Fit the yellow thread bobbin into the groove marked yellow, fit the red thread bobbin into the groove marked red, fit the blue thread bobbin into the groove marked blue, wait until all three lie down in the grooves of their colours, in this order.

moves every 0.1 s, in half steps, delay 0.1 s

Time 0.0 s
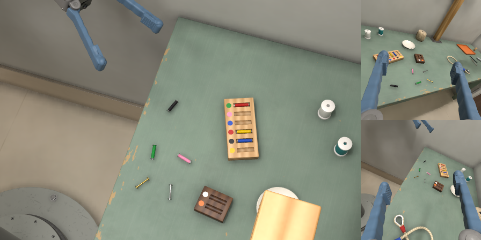C568 R454714266513541590590457507124e377730183 L468730378563525426431475432124e346731440

hold
Le501516484
Le504542460
Le510564437
Le516574419
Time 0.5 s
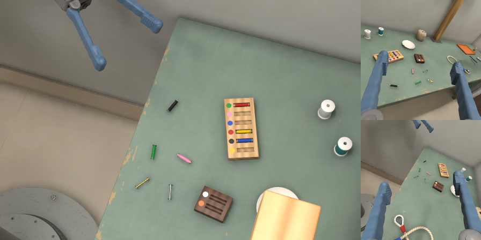C568 R454714266513541590590457507124e377730183 L468730378563525426431475432124e346736436

Le521574412
Le526572409
Le532566406
Le533558411
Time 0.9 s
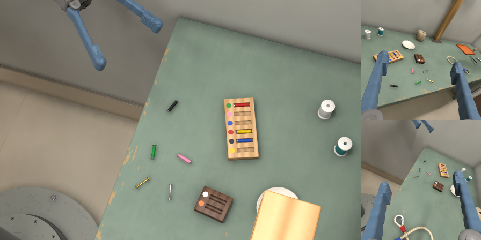C568 R454714266513541590590457507124e377730183 L468730378563525427431476432124e350747422

hold
hold
hold
hold
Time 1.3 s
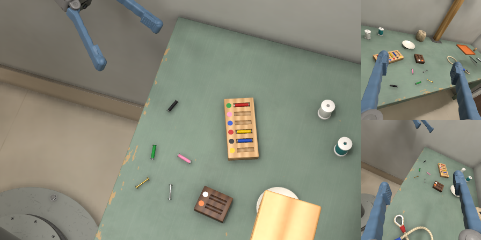C568 R454714266513541590590457507124e377730183 L468730378563525427431475432124e353752414

hold
L506504489506502501500
L512510478512502500500e519498506
L526518462522504500500e534494515
L536526452533506500500e551490522
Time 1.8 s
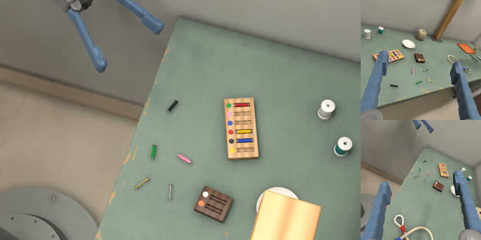C568 R454714266513541590590457507124e377730183 L468730377563527427430477432124e354751415

L546536442540510502500e569482532
L555542435545512500492e587476535
L563548437548516503500e601470534
L569550440548516503474
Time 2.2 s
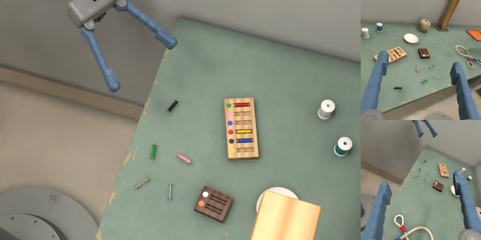C568 R454714267513541590590457507124e377730183 L475735368559540430427489432124e363749419

L573554447548518503500
L574556453548520503473
L577558460546524505500
L580558466544528506483
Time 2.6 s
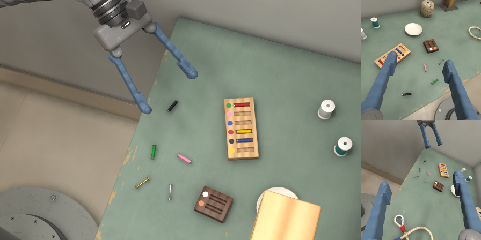C568 R454714267513541590590457507124e377730183 L486743359552558437421504439082e381744422

L579558470539532510500
L576558476537534511485e627440478
L573556481532538514500
L570554485527540517489
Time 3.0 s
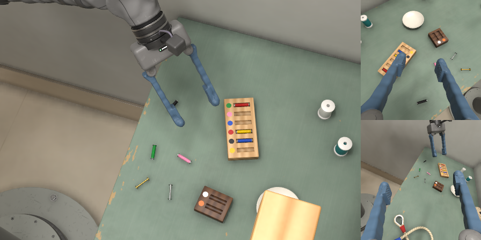C568 R454714267513541590590457507124e377730183 L499754354538574445411513456051e405733421

L569552489525540519500
L569550493524540521500
L564546498525536519500
L557542501523534517500
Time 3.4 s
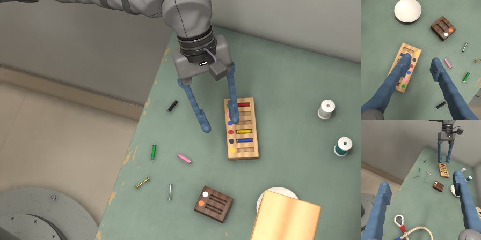C568 R454714267513541590590457507124e377730183 L510762352518584449403507478040e424721413

L548536503520528512500
L540528504517522509500
L530520504513516507500
L520514504509510504500
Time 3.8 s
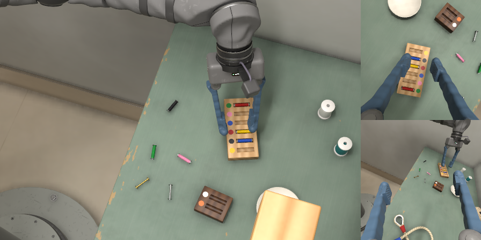C568 R454714267513541590590457507124e377730183 L517768352504590456400501494040e436711402

L512508502508506502500
L506504501
hold
hold
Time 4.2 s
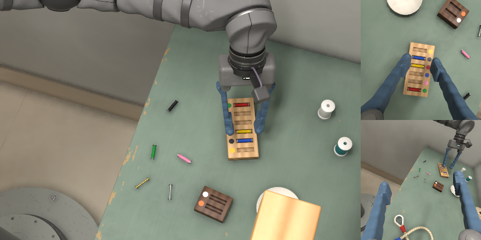C568 R454714266513541590590457507124e377730183 L519769353501591459400500498040e438708400

hold
L503516505
L504530509500498500500
L504540509
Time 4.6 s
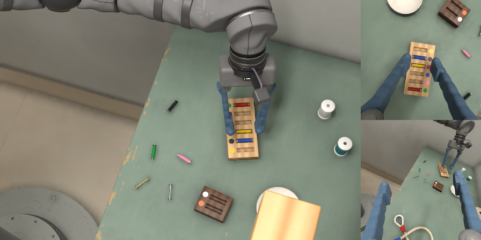C568 R454714266513541590590457507124e377730183 L520771353501592460400500498040e438708399

L501540504
L502534502
L500528502500500500500
L500520502
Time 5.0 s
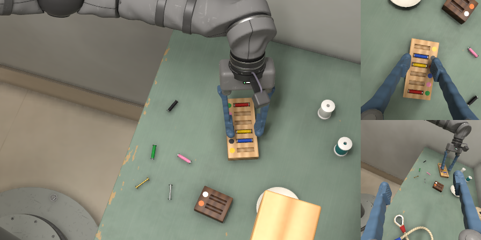C568 R454714266513541590590457507124e377730183 L520776354501591459400500497040e438710397

hold
L502506500
L502504500
L502504500500500500490
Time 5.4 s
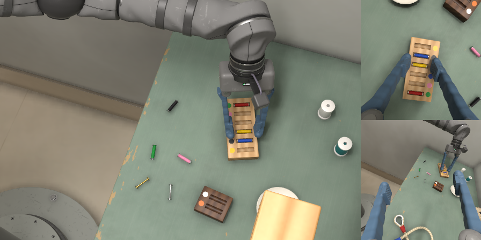C568 R454714266513541590590457507124e377730183 L520777354501591459400500497040e438710397

L500504500500500500490
L500504500500500500490
hold
L500502500500500500491
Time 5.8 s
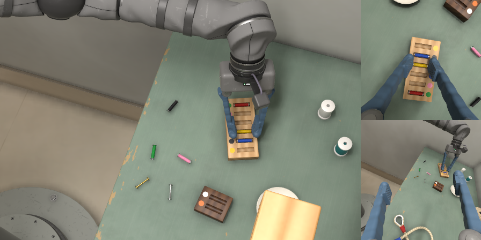C568 R454714266513541590590457507124e377730183 L520778354501591459400500497030e438710397

hold
hold
hold
hold
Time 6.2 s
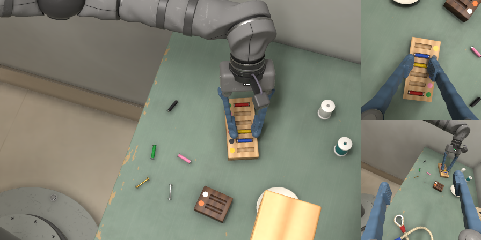C568 R454714266513541590590457507124e377730183 L520778354501591459400500497026e438710397

hold
L498502500500500500494
hold
hold
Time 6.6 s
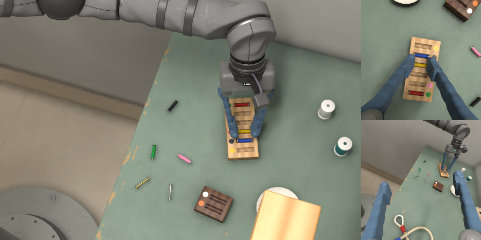C568 R454714266513541590590457507124e377730183 L520778354501591459400500497024e438710397

L500502500
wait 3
L500496500
L500488498
L502478492
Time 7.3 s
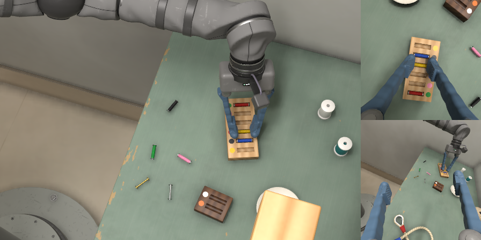C568 R454714266513541590590457507124e377730183 L520778354501591459400500497024e438710397

L501472484
L503476466e505500485
L501484451
L500496445
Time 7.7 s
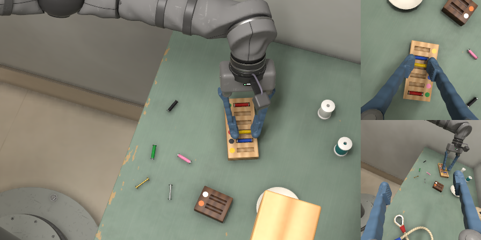C568 R454714266513541590590457507124e377730183 L520774352501591460400500497024e438709397

L501504453
L502506470
hold
hold
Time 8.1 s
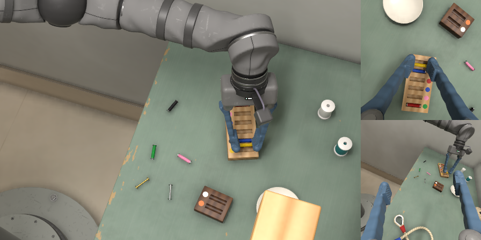C568 R454714266513541590590457507124e377730183 L520774345501591460400500497024e439710392

hold
hold
L500506500
L500512500
L500516500
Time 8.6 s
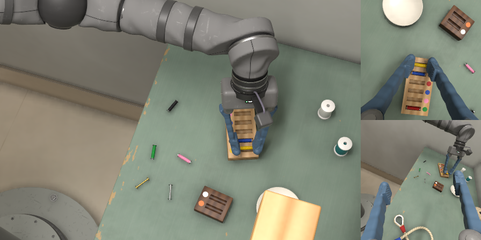C568 R454714266513541590590457507124e377730183 L520774344501591459400500497024e439710392

L500516500
L500512500
L500510500500500500510
hold
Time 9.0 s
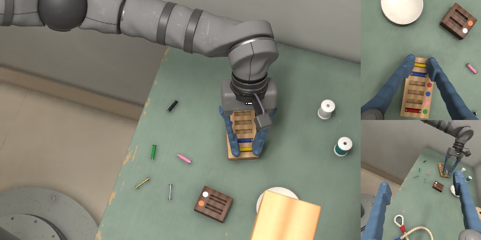C568 R454714266513541590590457507124e377730183 L520777344501591459400500497024e439711391

hold
hold
hold
hold
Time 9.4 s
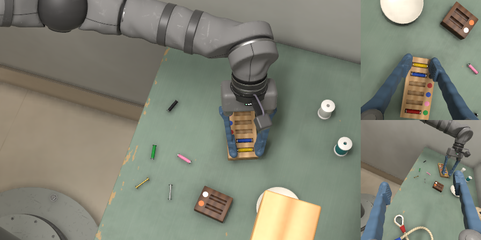C568 R454714266513541590590457507124e377730183 L520777344501591459400500497034e439711391

L500494500
L500486502500500500505
L499476514
L498470530502500500500
L499472559506500501500
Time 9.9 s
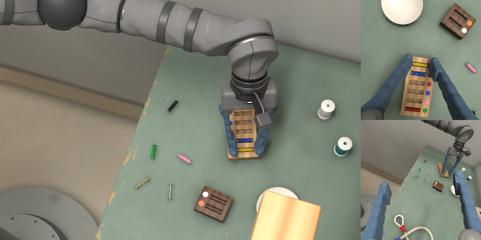C568 R454714266513541590590457507124e377730183 L520775345501591459400500497034e439710392

L498478583508500500500
L497490601510500500500
L498500606508500500500
L496506593506500501500
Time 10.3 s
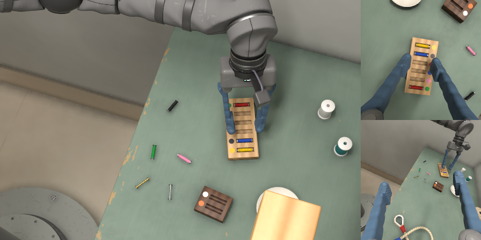C568 R454714266513541590590457507124e377730183 L520772357501593463400500497039e438708399

L498508575e493496523
L499506547
L499504526502500500500
hold
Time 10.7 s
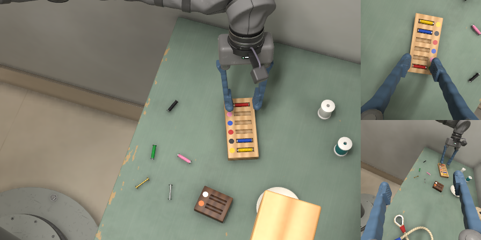C568 R454714266513541590590457506124e377730183 L520773368501594465400500497039e437707404

hold
hold
hold
L500510500
L500520500
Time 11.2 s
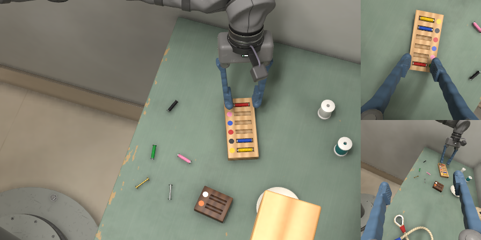C568 R454714266513541590590457507124e377730183 L520774369501594466400500497039e437707404

L500526500
L500524500
L500518500
L500512500
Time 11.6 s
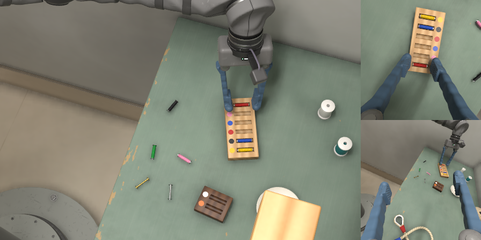C568 R454714266513541590590457507124e377730183 L520777369501594465400500497039e437708403

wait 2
L500502500500500500490
L500502500500500500490
L500502500500500500490
hold
L500502500500500500487
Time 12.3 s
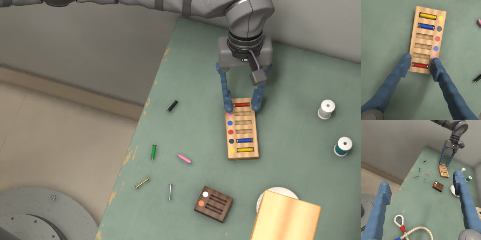C568 R454714266513541590590457507124e377730183 L520778369501594466400500497034e437708402

hold
hold
hold
L500502500500500500493
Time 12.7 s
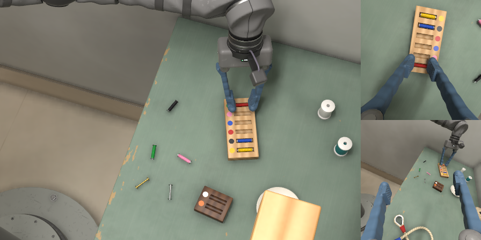C568 R454714266513541590590457507124e377730183 L520778369501594466400500497026e437708402

L500502500500500500504
hold
hold
hold
hold
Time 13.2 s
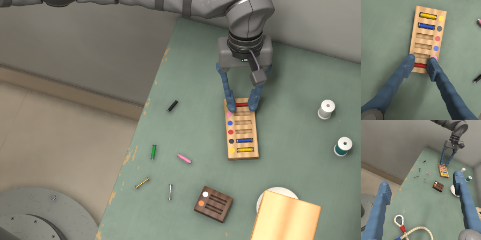C568 R454714266513541590590457507124e377730183 L520778369501594466400500497025e437708402

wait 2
L500494500
L500486498
L500476488
L501470474
L502476447
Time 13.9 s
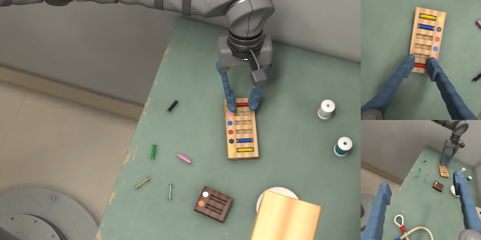C568 R454714266513541590590457507124e377730183 L520776368501594466400500497025e437708403

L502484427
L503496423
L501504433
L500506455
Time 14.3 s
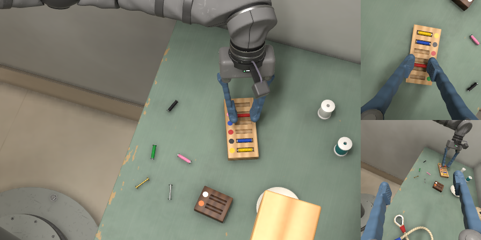C568 R454714266513541590590457507124e377730183 L520774358501594466400500497025e438708399

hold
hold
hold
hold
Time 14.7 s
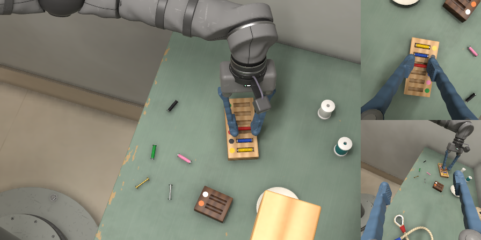C568 R454714266513541590590457507124e377730183 L520774354501594466400500497025e439708397

L500508498
L500514498
L500518498
L500518500
L500514500
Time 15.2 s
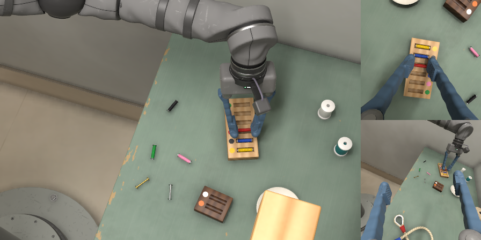C568 R454714266513541590590457507124e377730183 L520776354501594465400500497025e439709396

L500510500500500500510
L500504500500500500509
L500502500
hold
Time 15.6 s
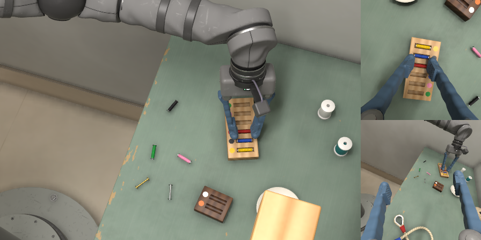C568 R454714266513541590590457507124e377730183 L520778354501594465400500497025e439709396

hold
hold
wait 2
L500494500
L500486498500500500505
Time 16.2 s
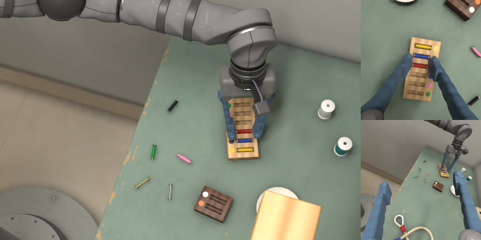C568 R454714266513541590590457507124e377730183 L520778354501594466400500497035e438709396

L502476492498500500500
L501472484496500499500
L501478476492500500500
L502486470492500500500e500506488
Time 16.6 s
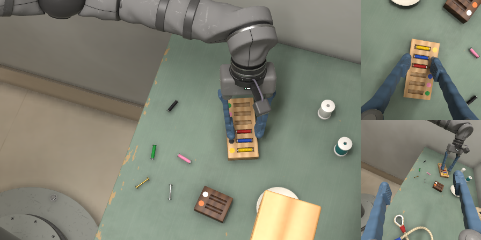C568 R454714266513541590590457507124e377730183 L520774352501593465400500497040e439708396

L501494476492500500500
hold
hold
hold
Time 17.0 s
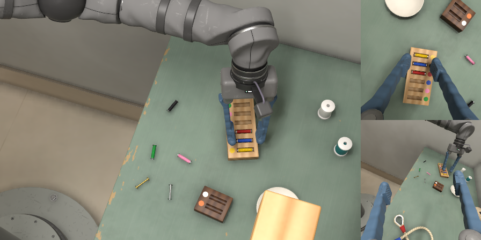C568 R454714266513541590590457507124e377730183 L520773349501592461400500497040e439709395

hold
L500510500
L500520500
L500526500
L500524500
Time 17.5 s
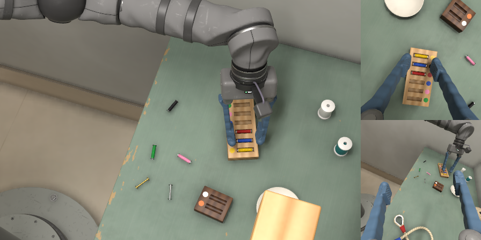C568 R454714266513541590590457507124e377730183 L520774349501592461400500497040e439710394

L500518500
L500512500
hold
hold
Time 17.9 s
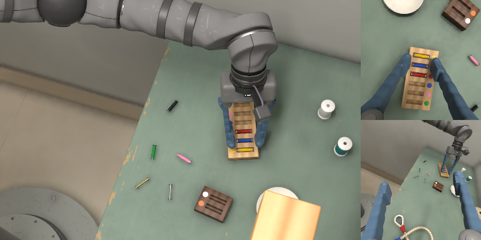C568 R454714266513541590590457507124e377730183 L520777349501592461400500497039e439710393

L500504500500500500490
L500504500500500500490
L500504500500500500490
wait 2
L500504498500500500490
hold
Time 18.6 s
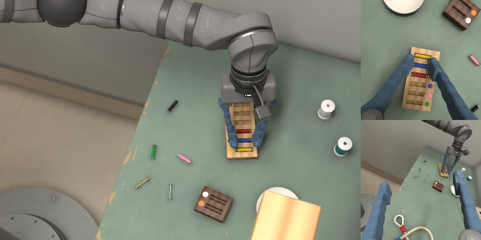C568 R454714266513541590590457507124e377730183 L520778349501592461400500497030e439710393

hold
L500502500
hold
L500502500500500500492
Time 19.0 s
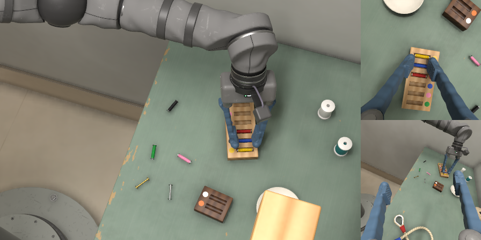C568 R454714266513541590590457507124e377730183 L520778349501592461400500497026e439710393

hold
hold
L500496500500500500504
L500488502
L498480508
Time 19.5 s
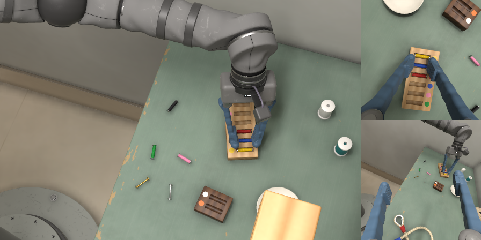C568 R454714266513541590590457507124e377730183 L520777349501592461400500497026e438710393

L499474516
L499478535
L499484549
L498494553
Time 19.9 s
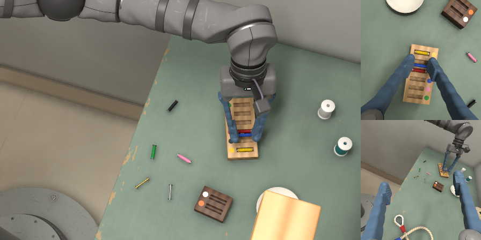C568 R454714266513541590590457507124e377730183 L520774353501592461400500497026e438709397

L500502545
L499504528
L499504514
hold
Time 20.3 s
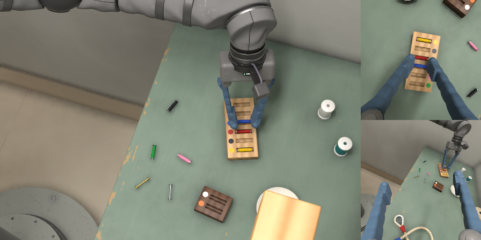C568 R454714266513541590590457507124e377730183 L520774358501592460400500497026e437709400

hold
hold
L500508502502502500500
L500514502
L500518502
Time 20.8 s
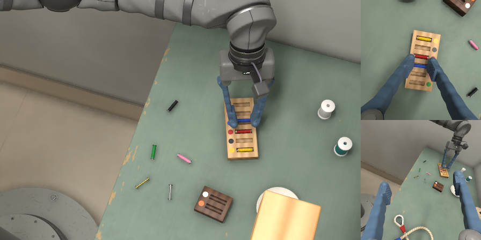C568 R454714266513541590590457507124e377730183 L520775359501592461400500497026e438709399

L500516500
L500514500
L500508500500500500510
L500504500500500500508
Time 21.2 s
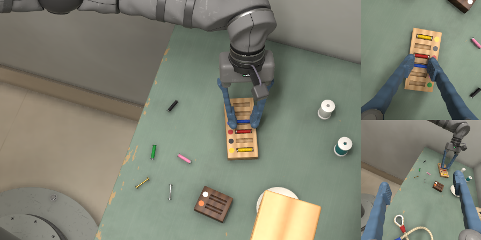C568 R454714266513541590590457507124e377730183 L520777359501592461400500498026e438709399

L500502500
hold
hold
hold
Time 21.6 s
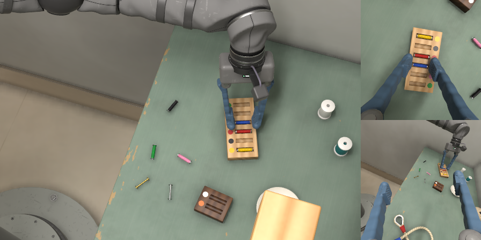C568 R454714266513541590590457507124e377730183 L520778359501592461400500498034e438709398

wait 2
L500494500
L500484500498500500505
L500466500496498497500
L500450498493494495535e484508531
L499436494486488489500
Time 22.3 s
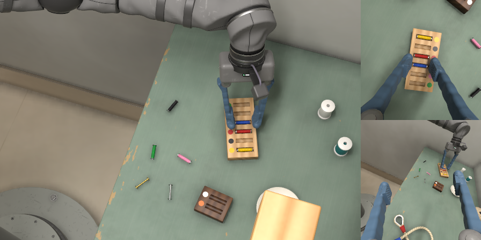C568 R454714266513541590590457507124e377730183 L520775359501592460400500498035e437709401

L498426491478482486540
L494420487471478480535
L491418482469476480540
L488420479467474479527
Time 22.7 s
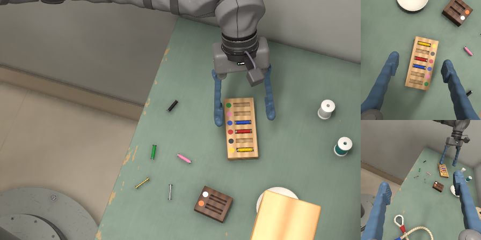C568 R454714266513541590590457506124e377730183 L519764357513587452401508488110e429715410

L486422477467474479500e435562532
L486434477471478482500
L488448479476482485500
L492468488
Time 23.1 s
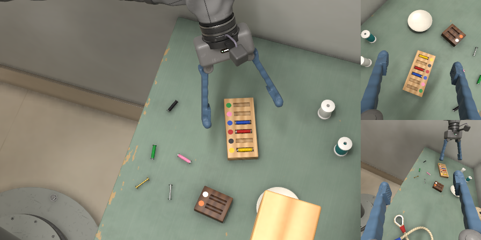C568 R454714266513541590590457506124e377730183 L518753354527577442404514475124e422722414

L495484493491494494500
hold
hold
hold
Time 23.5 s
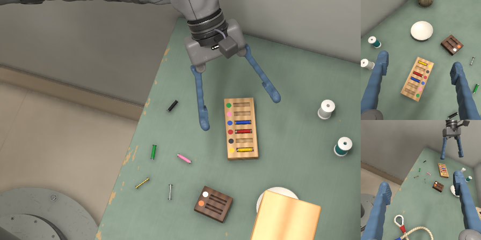C568 R454714266513541590590457507124e377730183 L517749352533572439406517469124e418726415

hold
hold
hold
hold
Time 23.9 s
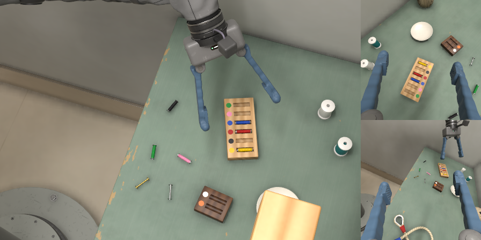C568 R454714266513541590590457507124e377730183 L517749352533572439406517469124e418726415

hold
hold
hold
hold
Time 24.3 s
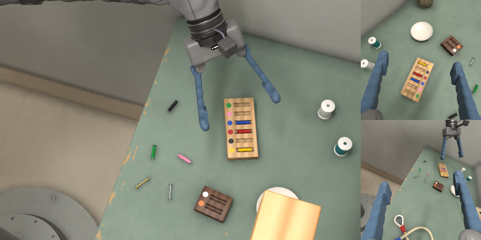C568 R454714266513541590590457507124e377730183 L517749352533572439406517469124e418726415

hold
hold
hold
hold
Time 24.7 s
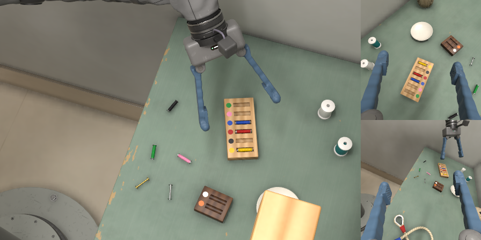C568 R454714266513541590590457507124e377730183 L517749352533572439406517469124e418726415

hold
hold
hold
hold
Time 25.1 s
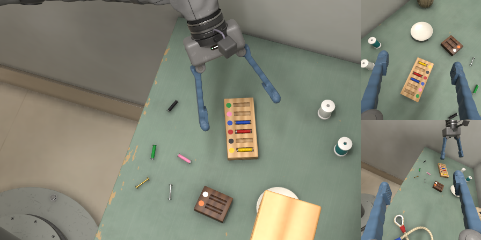C568 R454714266513541590590457507124e377730183 L517749352533572439406517469124e418726415

done
